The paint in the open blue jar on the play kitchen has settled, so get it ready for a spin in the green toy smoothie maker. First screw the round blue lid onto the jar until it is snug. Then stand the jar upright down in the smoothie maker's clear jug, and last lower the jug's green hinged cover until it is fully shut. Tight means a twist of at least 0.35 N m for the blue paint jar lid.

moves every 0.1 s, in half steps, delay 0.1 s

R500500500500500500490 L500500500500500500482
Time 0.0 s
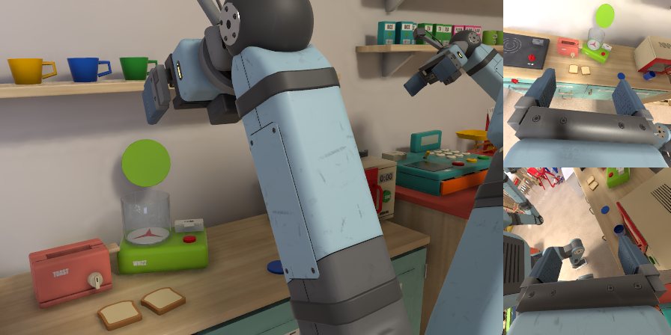C513 R604516525427549452468538587094e706561521 L483513384454544577586501551094e534584317

R497510497501502502500 L502508516
R493524492504506505500 L503522545497500499500
R490536491505508507500 L507536574495502498500
R490542489505508509500 L511544596495502498500
R486548486506510511500 L515550607495502498500
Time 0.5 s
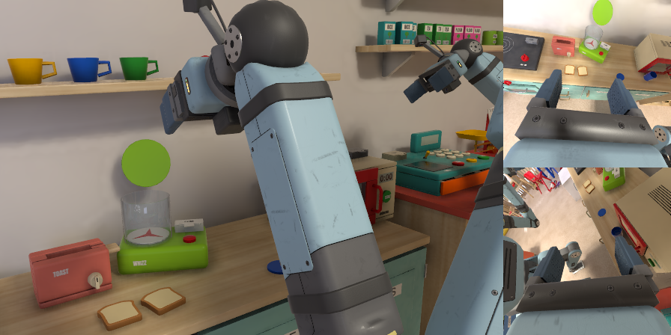C513 R602522523423547457471535589084e708565518 L484519396455546576586502551076e534584319

R486554484507512513500 L517554608495502498500
R485560482507512513500 L526554608494502496500e488510545
R483562481507512513500 L533554605494502496500e490514555
R483562481507512513500 L539556603492504496500e493516558
R484560480507512514500 L546556600492504496500
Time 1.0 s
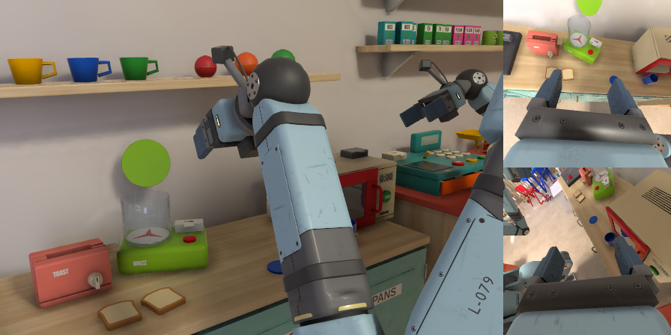C513 R597539518413539470478525594084e714579503 L491536429458553574587502549076e530587332

R484560480507514514500e513544434 L558554596492502496500
R483562481507514513500e508542433 L565554592492502494500
R485558482507512513500e510534439 L567550582492504494500
R486552486506510511500e508528446 L565544570494504496500
R488546485505510509500 L566538561494504496500e477490525
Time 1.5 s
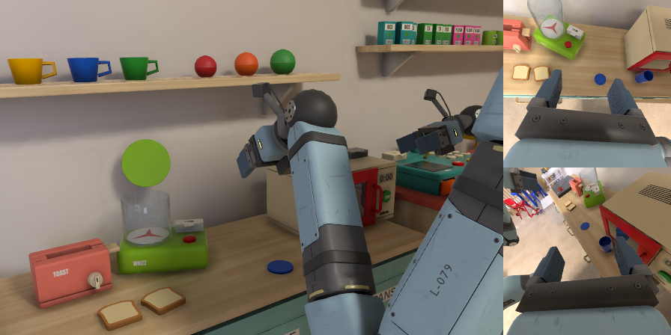C513 R593554513406530482486517598084e717588489 L506549451461559571588502547076e532591347

R488546485506510511500 L568536559494504496500e387434493
R486546486506510511500 L568536554494502496500e339390496
R486548486506510511500 L571540551492502494500e350376526
R488550485506510511500 L573542550492504494500e383386559
R488552485506512511500 L576542552492504494500e419408584
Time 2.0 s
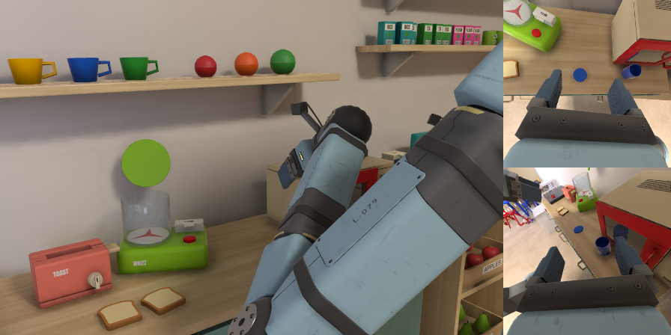C513 R590568509402521492494510599084e719594474 L526560468465565568589502545076e506573352

R486554484506512511500 L581544556491504493500e456436603
R485558482507512513500 L588546562491504493500e488462615
R487558481507512513500 L590548568490504495500e514488618
R488554483506512511500 L588550573490504495500e535506611
R488548485506510511500 L583552577491504493500e550516599
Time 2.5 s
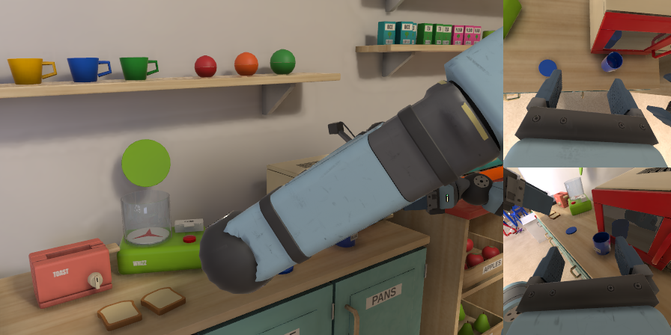C513 R586583504401509505505504600084e720599460 L549573485470572563591501542076e496559380

R489542487505508509500 L570554577492502494500e556520584
R492534490505508507500e510496505 L544556571494502496500e546514562
R494528489504506505500e514494521 L518554562e527506541
R495522491502504506500e514492527 L500544542e514502522
R496518495501504504500e512492528 L494530525e506500511
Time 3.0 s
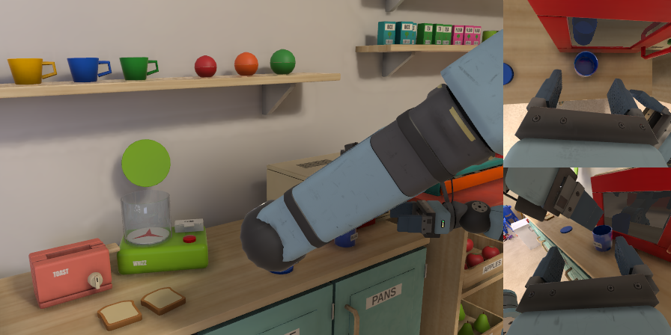C513 R583593501401501512512500599084e722598458 L562588504474576559591500541076e508562401

L495514510
R500504500 L497504503
R500500500
hold
hold
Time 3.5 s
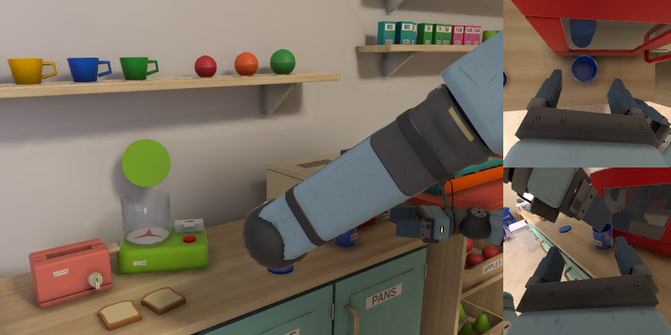C513 R583595500401500514514500599084e724597462 L561591507474576559591500540076e509562403

L491516512e496488508
L485534524503498501500e492476518
L483542529503496501500e492472524
L483542529503496501500e497474527
L485534524503498501500e497478522
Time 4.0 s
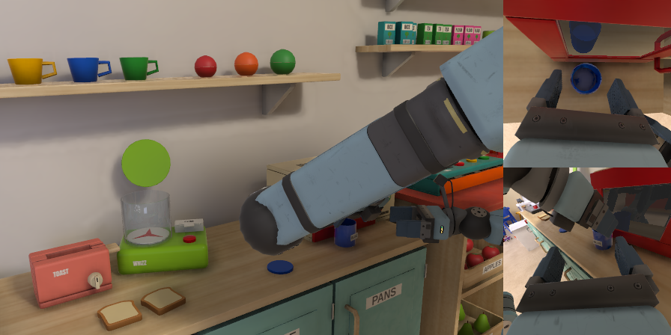C513 R583595500401500514514500599084e724597462 L558598512472575560591500542076e508558406

L490524519503498501500e499484515
L494512508e501492508
L499502503
hold
L502500499500500500460
L500500500500500500460
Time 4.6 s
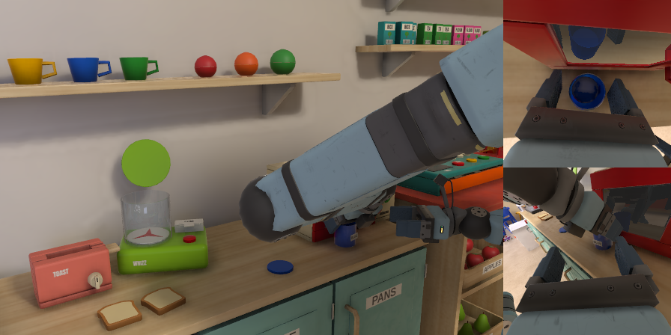C513 R583595500401500514514500599084e724597462 L556603515471574560590500544076e508555410

L500500500500500500460
L500500500500500500460
L500500500500500500490
L500500500500500500490
L500500500500500500490
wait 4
L498476488500502500500
R494500500 L494454477500506500500
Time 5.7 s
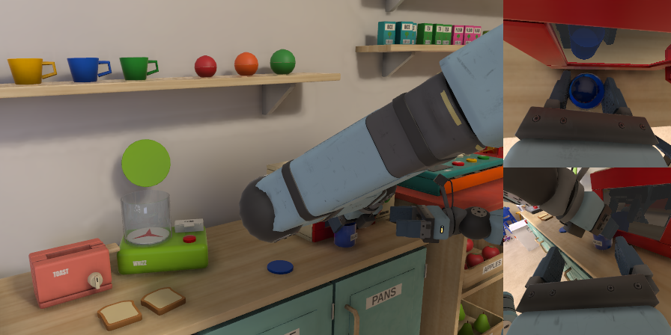C513 R583595500401500514514500599084e724597462 L556603515471574560590500543051e508555410

R468504499501492502500 L485448465500516500500
R439510496500486500500e442508523 L479454459500528500500
R413512495500482500500 L473466459499538498500
R402512494500478500500 L473478461499540498500e444452444
R411508495500482500500e419496542 L478490469500534500500
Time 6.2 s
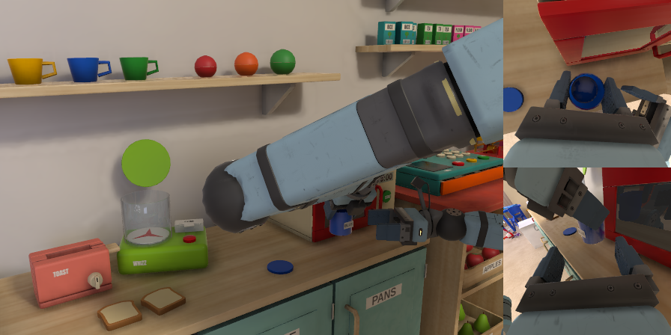C513 R567597499400499502502500600084e711599465 L551590504486574566598500521051e496546399

R428506496500490500500e440488545 L484494480500526500500
R437504497e449486542 L490496491500514500500
R440502498499498498500e449488531 L497500497
R451502498e455490518
R463500498502500499460e467492516
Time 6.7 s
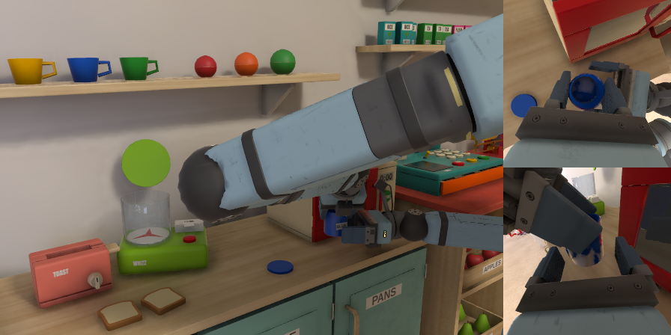C513 R548598498400500495495500600084e692597474 L548589500497574567600500505051e489540391

R481500500502500499460e483494512
R494500500500500500460e496498506
R500500500500500500460e501498502
R500500500500500500460
R500500500500500500490
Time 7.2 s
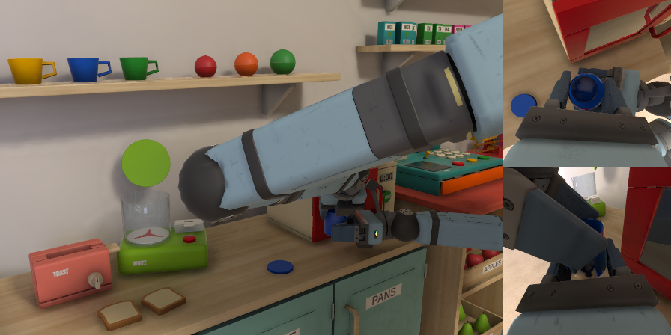C513 R544598498400500494494500600053e687595476 L548589501497574567600500505051e489540392

R500500500500500500490
R500500500500500500490
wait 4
L500500500500500500514
hold
hold
hold
L500486494
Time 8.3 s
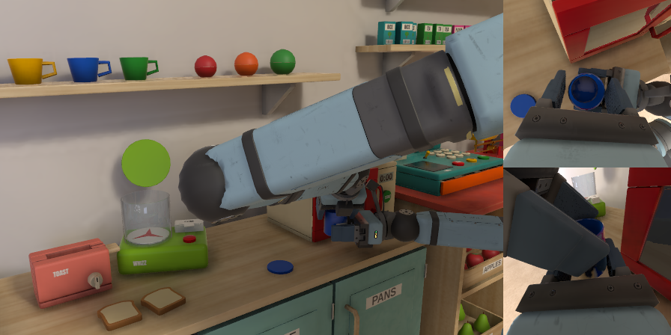C513 R544598498400500494494500600053e687595476 L548589501497574567600500505065e489540391

L499460485
L488450477495496498511
L468458469484488491500
L447478466473478484500
L433500467465472480500e482468479
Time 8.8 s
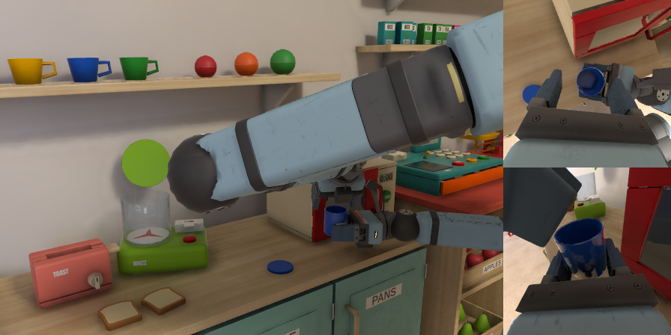C513 R544598498400500494494500600053e687595476 L545581495496578563599497510076e485534388

L428522466462468482500e486474484
L432532469460466484500
L441540470460464484500
L446546473462464488500
L451554475462466490500
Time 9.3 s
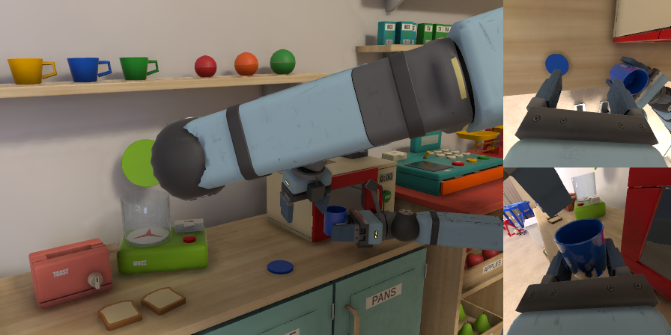C513 R544598498400500494494500600053e687596476 L525587485497596527588490546076e483530384

L453560476465466491500
L461556480473472495500
L474544488482484498500
L487528494491492499500
L495512498
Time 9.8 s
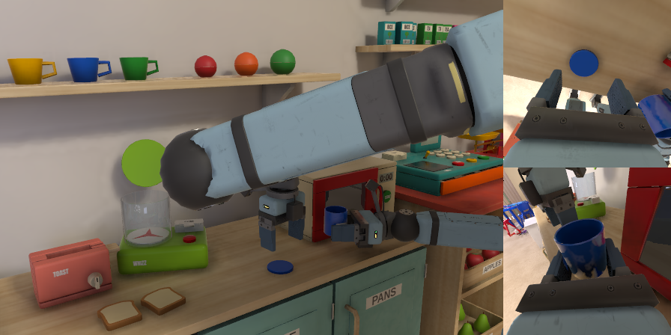C513 R544598498400500495495500600053e687596476 L515601480500600502574499567076e485534386

hold
hold
L500524500
L499546498
R500500500 L497548499498500501500
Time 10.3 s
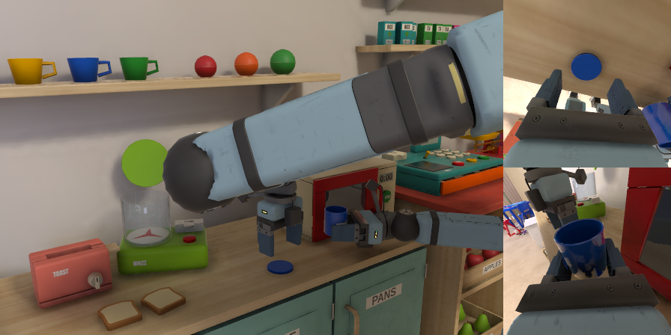C513 R544598498400500494494500600053e687596476 L515604480500600501573499568076e485535387

L500542500
L500534500
L500526500
L500514500
hold
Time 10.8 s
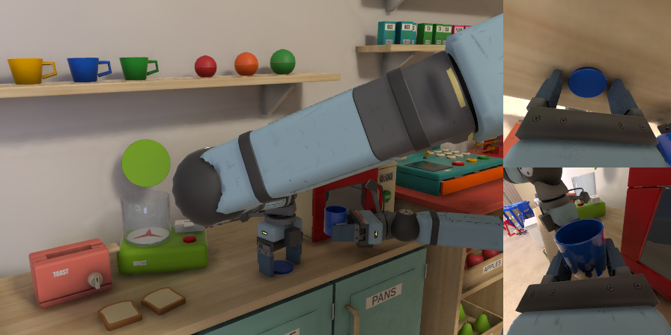C513 R544598498400500494494500600053e687596476 L514615480500600500573500568075e488540388

L500508500500500500460
L499508498500500500460
L499508498500500500460
hold
L499508498500500500460
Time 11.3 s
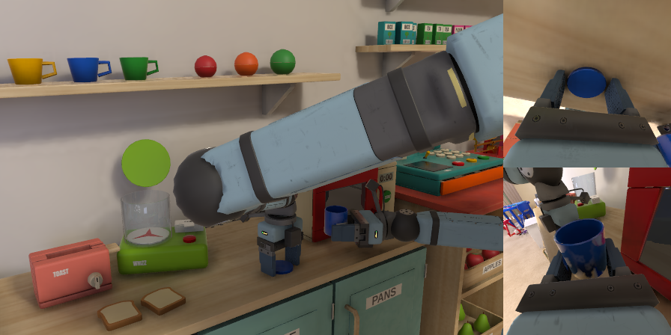C513 R544598498400500494494500600053e687596476 L514615480500600500574500568059e488540388

L499508498500500500490
L499508498500500500490
L499508498500500500490
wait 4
L500482500500494500500e494486500
L503454501500488500500
L513424506500476500500
L526410512500462500500
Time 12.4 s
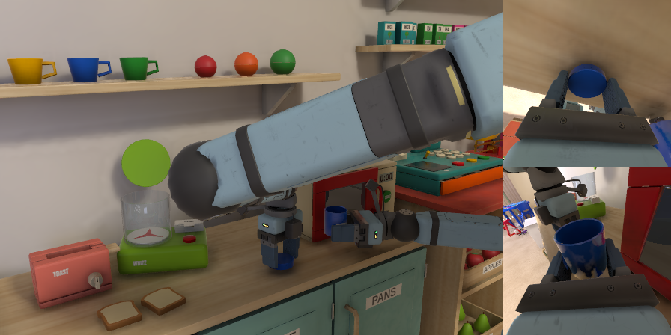C513 R544598498400500494494500600053e687596476 L515608480500600500569500573058e487537388

L531406516500454500500
L536408519500452500500
L544420523500450500500
L552434528499448498500
L565458534499448498500
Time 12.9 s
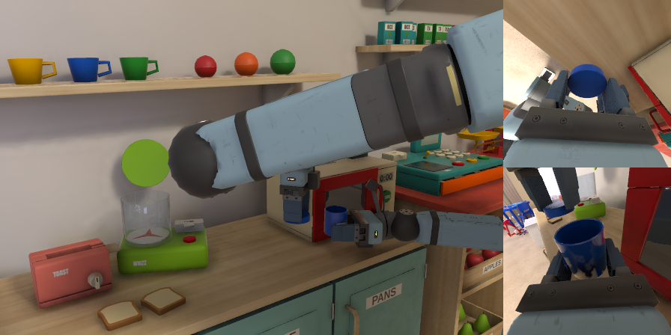C513 R544598498400500494494500600053e687596476 L525584486500600501529499596058e486532392

L573478538500450500500e530504559
L575490539500452500500
L570498537500456500500
L557508529500468500500
L539512520500480500500
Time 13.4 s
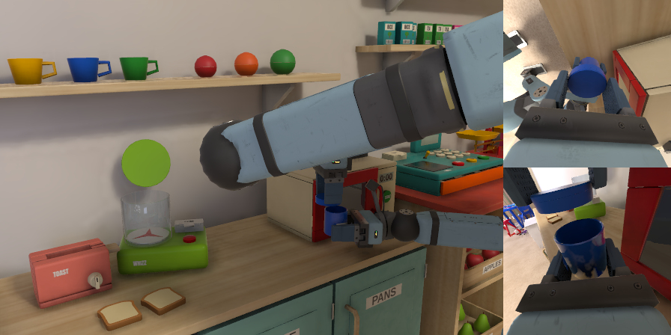C513 R544598498400500494494500600053e687595476 L545579496500600500484500599058e494534408

L519508510
L505504502500498500500
hold
hold
L498512501
L497526499
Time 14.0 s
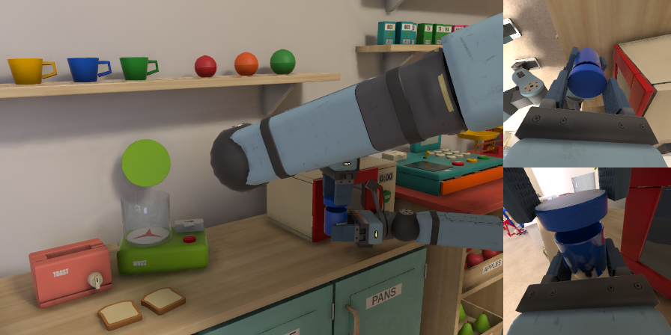C513 R544598498400500494494500600053e687595476 L548581498500600500478500598058e497536412

L499528498
L500520500500502500500
L501510502500518500500
L500504500500536500500
L500502500500554500500
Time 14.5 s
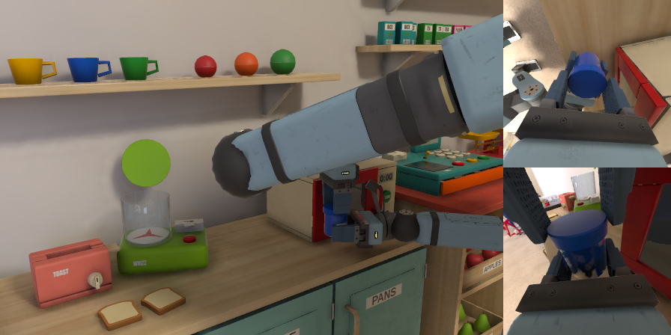C513 R544599498400500495495500600053e687595476 L548586498500600500484500599058e498537411

L500504500500572500500
L500504500500588500500
L499504498500596500500
L499502498500600500500
L500504500498602501500
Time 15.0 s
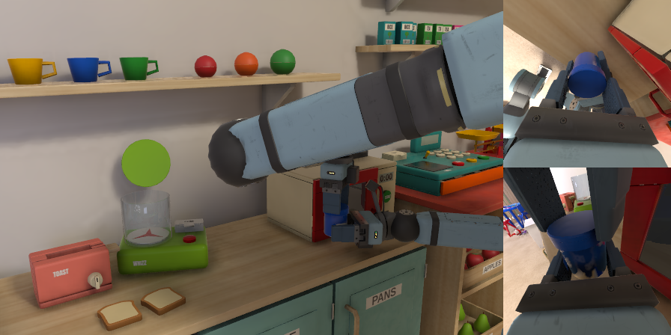C513 R544599498400500495495500600053e687595476 L548586498500600501560499580058e496532412

L500504500498602501500
L500504500500602500500
L499502498500602500500
L499502498501602502500
L500504500501602502500
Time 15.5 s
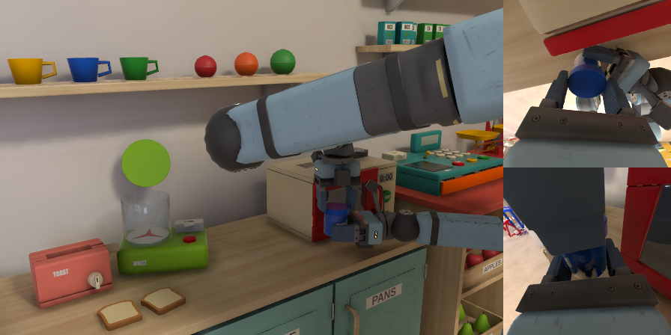C513 R544598498400500495495500600053e687595476 L548586498500600500600500505058e495528414

L500504500498602501500
L498502501498602501500
L500502500500602500500
L500502500500602500500
L500502500500602500500e498478507
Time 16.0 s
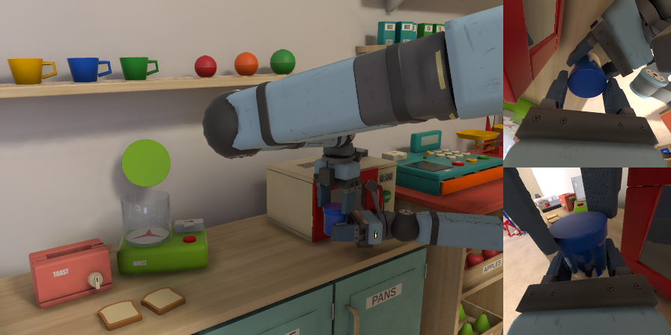C513 R544598498400500495495500600053e687595476 L548586498500600500552500414058e495522415

L500502500500602500500
L500502500501600502500
L500502500501600502500
L500502500498600501500
L500502500498600501500
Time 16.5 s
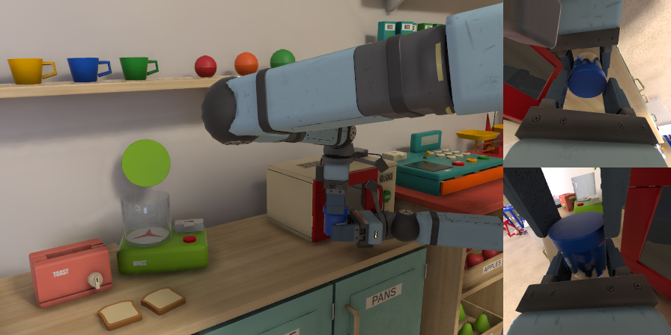C513 R544598498400500495495500600053e687596476 L548586498500600501467501406058e494518416

L500500500500598500500
L500500500500592500500
L500502500501580502500
L500502500501566502500
L500500500498556501500
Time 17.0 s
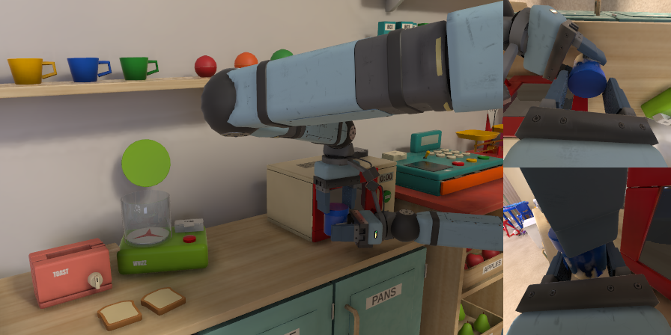C513 R544598498400500496496500600054e687596476 L548586498500600501406500465058e494516417

L500500500498544501500
L500500500500534500500
L500500500500522500500
L500500500500512500500
L500500500500508500500
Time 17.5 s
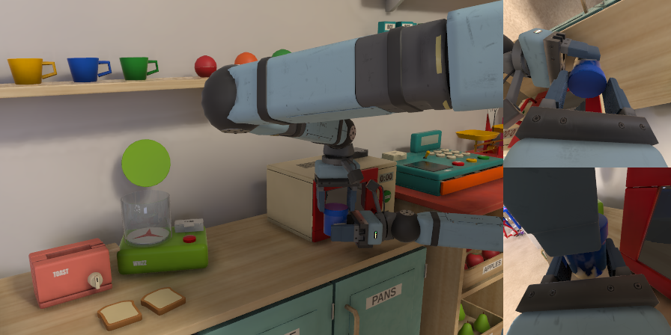C513 R544598498400500497497500600053e688596476 L548586498500600500400500498059e494515418

L500500500500508500500
hold
hold
R501498497500494500529
hold
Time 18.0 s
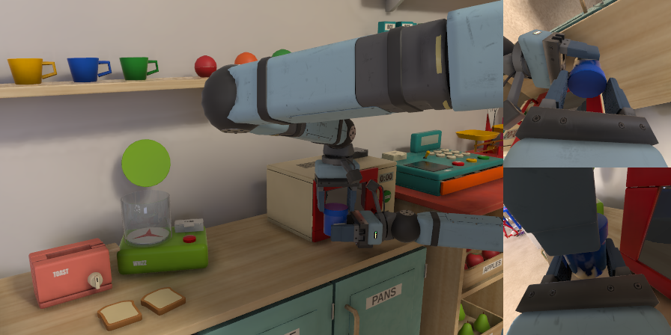C513 R544598498400500497497500600053e688596476 L548586498500600500400500500058e494515418

hold
hold
R504502501 L500498500500498500500
R530500502 L500498500500496500500
R561498504500500500512 L497494499
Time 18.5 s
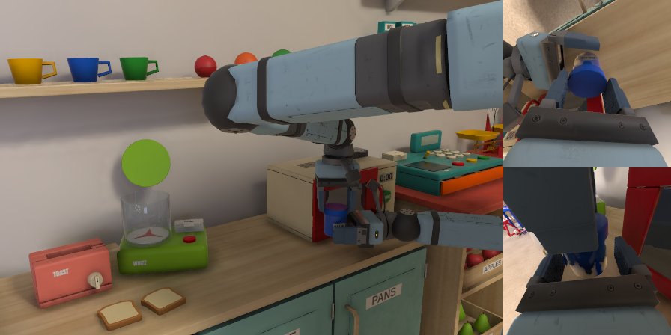C513 R545598498400500494494500600082e688596476 L548586498500600500400500502058e494514418

R584496504 L491474499
R596492502 L478450497
R597488504 L458440496503496501500
R589484505 L439440496507490502500
R565486502 L417452493511484502500
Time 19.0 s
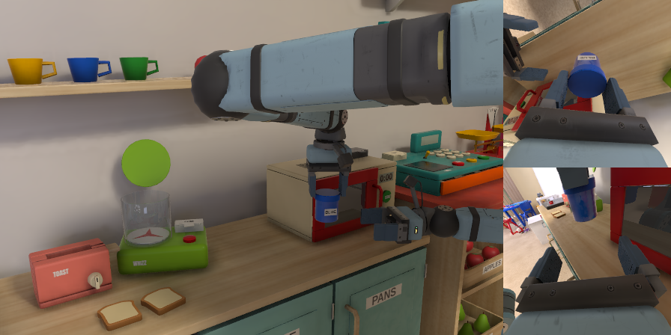C513 R570596499400500495495500600094e711595477 L541576497499600502400499499058e491510414

R543492502 L398464494514480504500
R520496501 L389470493514478504500
L387470493517476505500e468476435
R500500500e500500500 L389470493517476505500e474480439
Re499498492 L389470493517476505500
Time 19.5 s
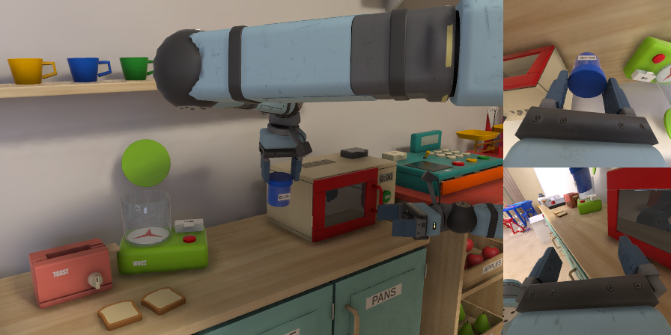C513 R578595500400500495495500600094e721593477 L512566495494599515402497478058e482503397

L389470493517476505500
L389472493517476505500
L389470493517478505500
L389470493515478505500
L391474492513478506500
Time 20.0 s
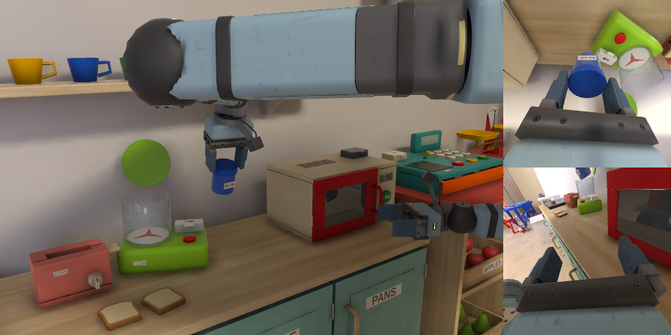C513 R578594500400500495495500600094e721593476 L481558492485595528410499456058e477501382

L395482491510478505500
L401490491507478502500
L406496491504480501500
L413500493503482501500e501496502
L421502492501484502500
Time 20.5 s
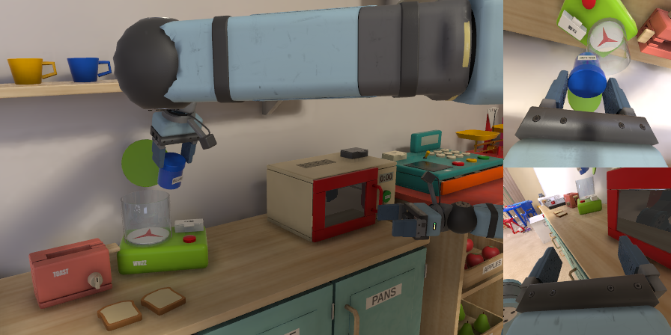C513 R578594500400500495495500600094e721593476 L452554490477592531421501439058e476501377

L443500495501488502500
L464502496500492500500
L482500498500496500500
L493498498
L498498501
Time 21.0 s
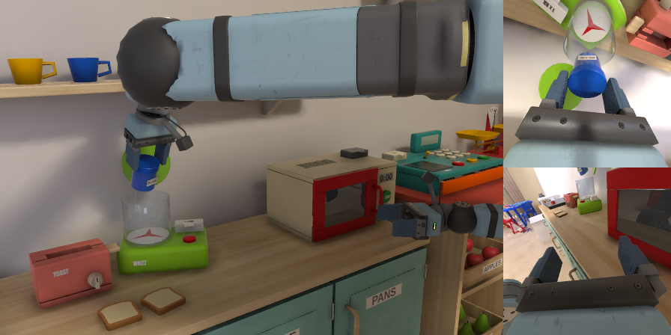C513 R578594500400500495495500600094e721593476 L440555488474592529426500432058e477501378

hold
hold
hold
L502524499
L501546502497498497500
L497558503490498491500
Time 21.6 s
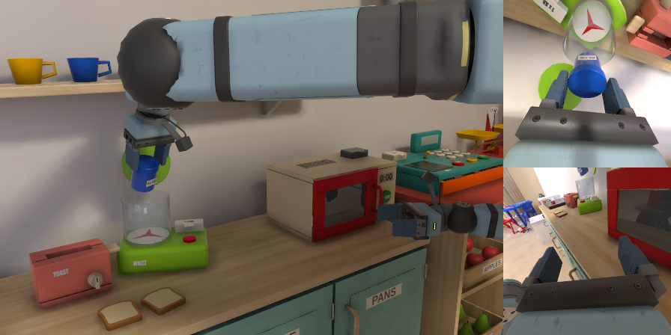C513 R578594500400500495495500600094e721593476 L440558488474592528426500432058e477503380

L498556505485500486500
L496550506479500484500
L494544506476500479500
L494542506477500478500
L496542506479500482500
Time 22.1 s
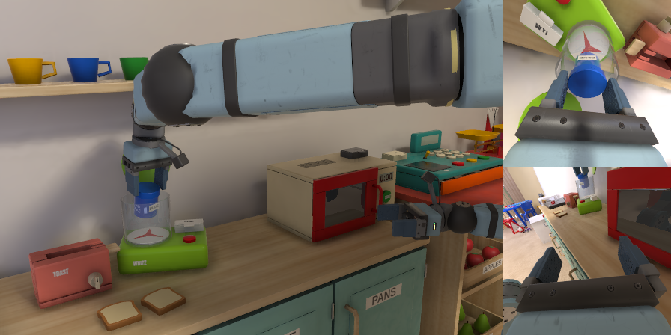C513 R578594500400500495495500600094e721593476 L439571490488598513427500432058e481509392

L498538505485500486500
L499532503490500491500
L498528501494500496500
L498522501
L500512500
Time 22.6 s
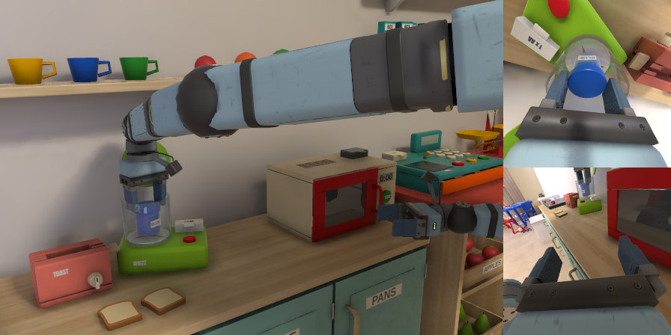C513 R578594500400500495495500600094e721593476 L438582491500600500427500432058e488515406

hold
hold
L500502500500500500510
L500500500500500500504
L500498500
L500488500
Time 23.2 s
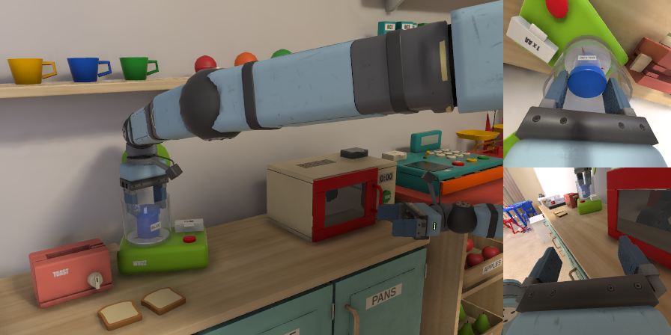C513 R578594500400500495495500600094e721593476 L438583491500600500427500432067e488515407

L500476500503500501500
L500470500511504507500
L498470501524506513500
L498470501531508516500
L500470500534510518500
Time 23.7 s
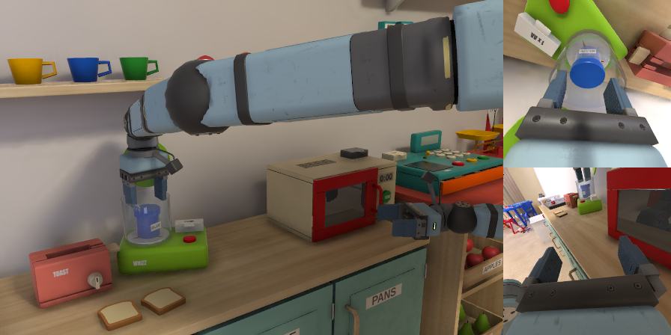C513 R578594500400500495495500600094e721593476 L438577491495599509425502434062e483512398

L500470500537510521500
L501468502538510523500
L502460512538510523500
L502450525536510523500
L505442537536510523500
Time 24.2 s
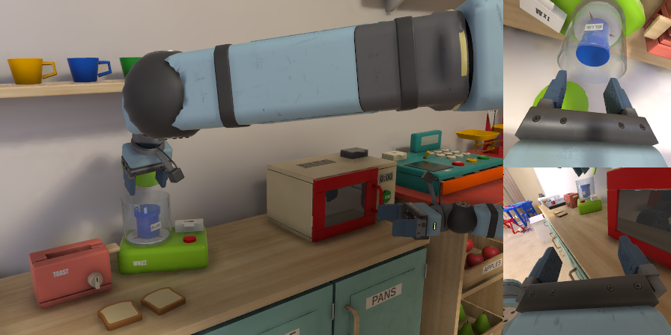C513 R578594500400500495495500600094e721593476 L438568492477587544418507443062e477510378

L503436545536508523508e497488486
L499432551537508525500
L497428556535508526500
L491432558532506525500
L487442560531504523500
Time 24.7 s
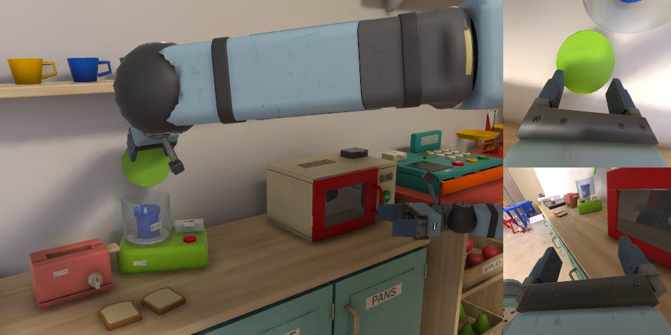C513 R578594500400500495495500600094e721593476 L438549505464560571412504452070e476508375

L484470557521504516500
L480496550510502509500
L482508540
L487512528
L493508515
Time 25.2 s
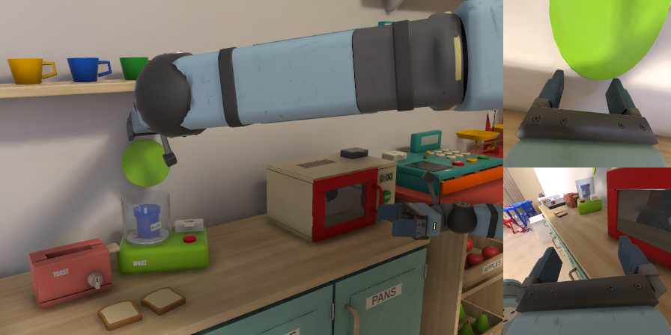C513 R578594500400500495495500600094e721593476 L434542520459542581411500455070e479510386

hold
hold
hold
L503506490
L504512482
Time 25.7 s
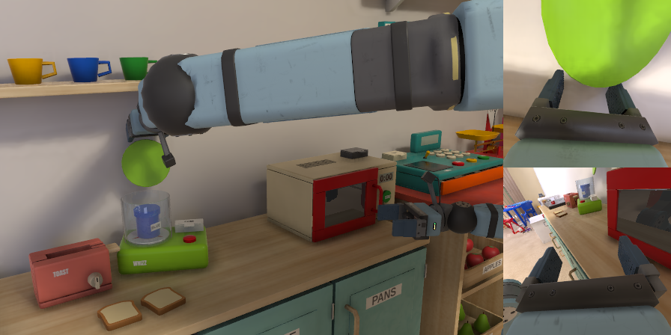C513 R578594500400500495495500600094e721593476 L433543521459542581411500455070e480511389

L505508473
L504502464499500498500
L506508451494500496500
L506514440489500493500
L508528433484500491500
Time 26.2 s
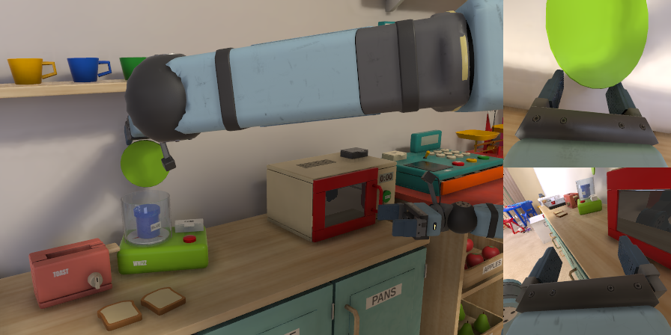C513 R578594500400500495495500600094e721593476 L435544509460546579411499455071e477510376

L507542432481500488500
L506552434478500487500
L506560439476500487500
L506568451477500489500
L504572463480500490500
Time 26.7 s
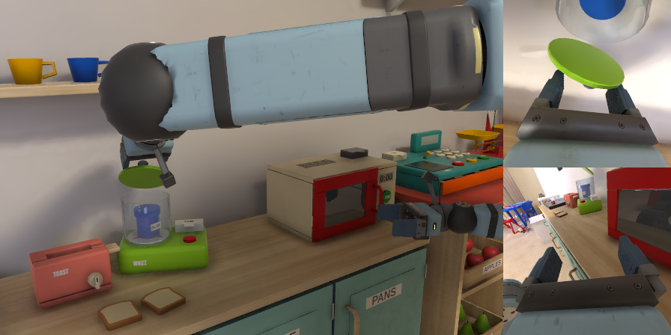C513 R578594500400500495495500600094e721593476 L437557493465563569411500455070e475508366

L501560478487500494500
L498544488493500498500
L500534494497500499500e500502506
L502526499e501502504
L502524499
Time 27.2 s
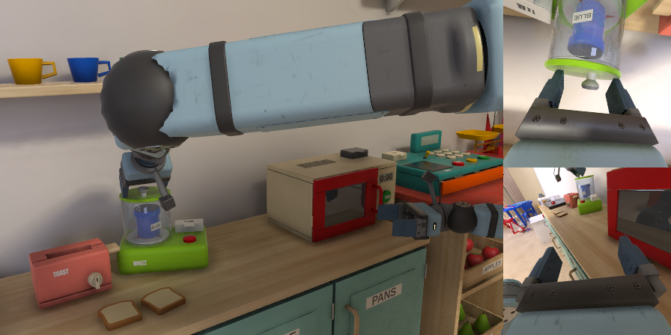C513 R578594500400500495495500600094e721593476 L437570489468570564411500455070e476511366

hold
hold
R498502501
L498514501
L499490498
L503462490497500499524
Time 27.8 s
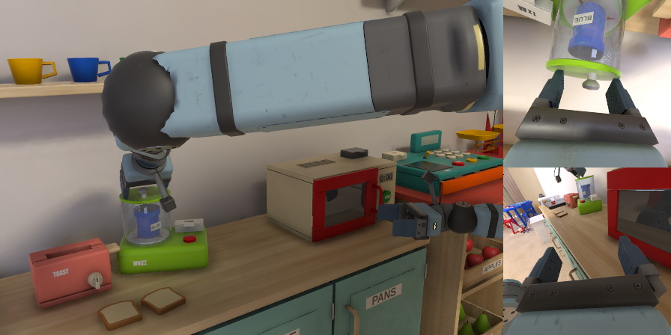C513 R578594500400500495495500600094e721593476 L437570488468570564411500455070e476511366

L515438469497500499500
L529434445497500499500
L539454425495500498500
L543472412492500496500
L542478415492500496500
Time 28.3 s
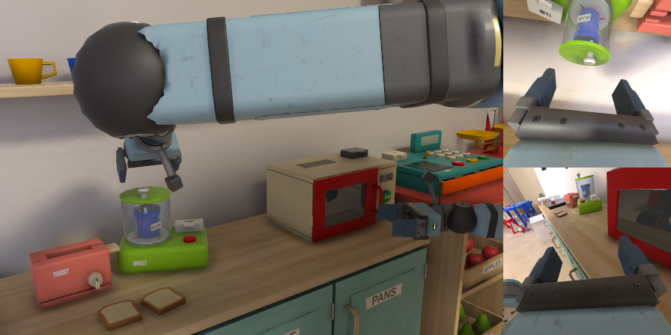C513 R578594500400500495495500600094e721593476 L445556475469573561411500455094e475505352

L538482423494500496500
L530488441
L520492461497500499500
L510496481497500499500
hold
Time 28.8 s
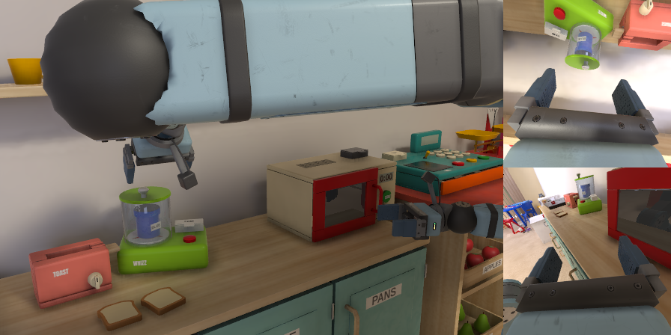C513 R578594500400500495495500600094e721593476 L453552458470576558411500455094e477502334

hold
hold
hold
hold
hold
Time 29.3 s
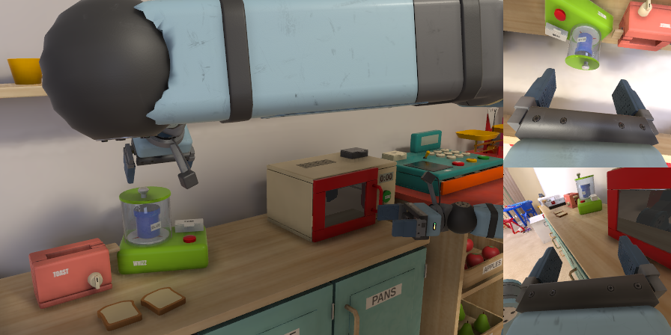C513 R578594500400500495495500600094e721593476 L453552458471576558411500455094e478502333

hold
hold
hold
hold
hold
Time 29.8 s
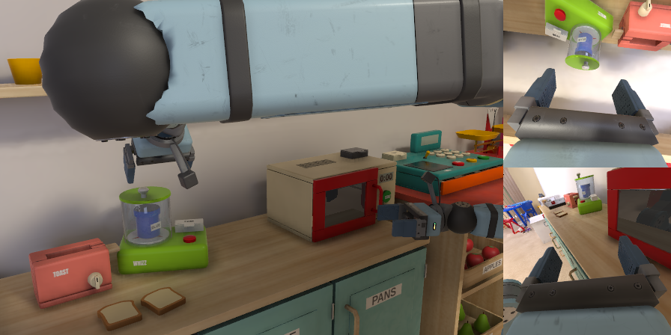C513 R578594500400500495495500600094e721593476 L453552458471576558411500455094e478502333

done
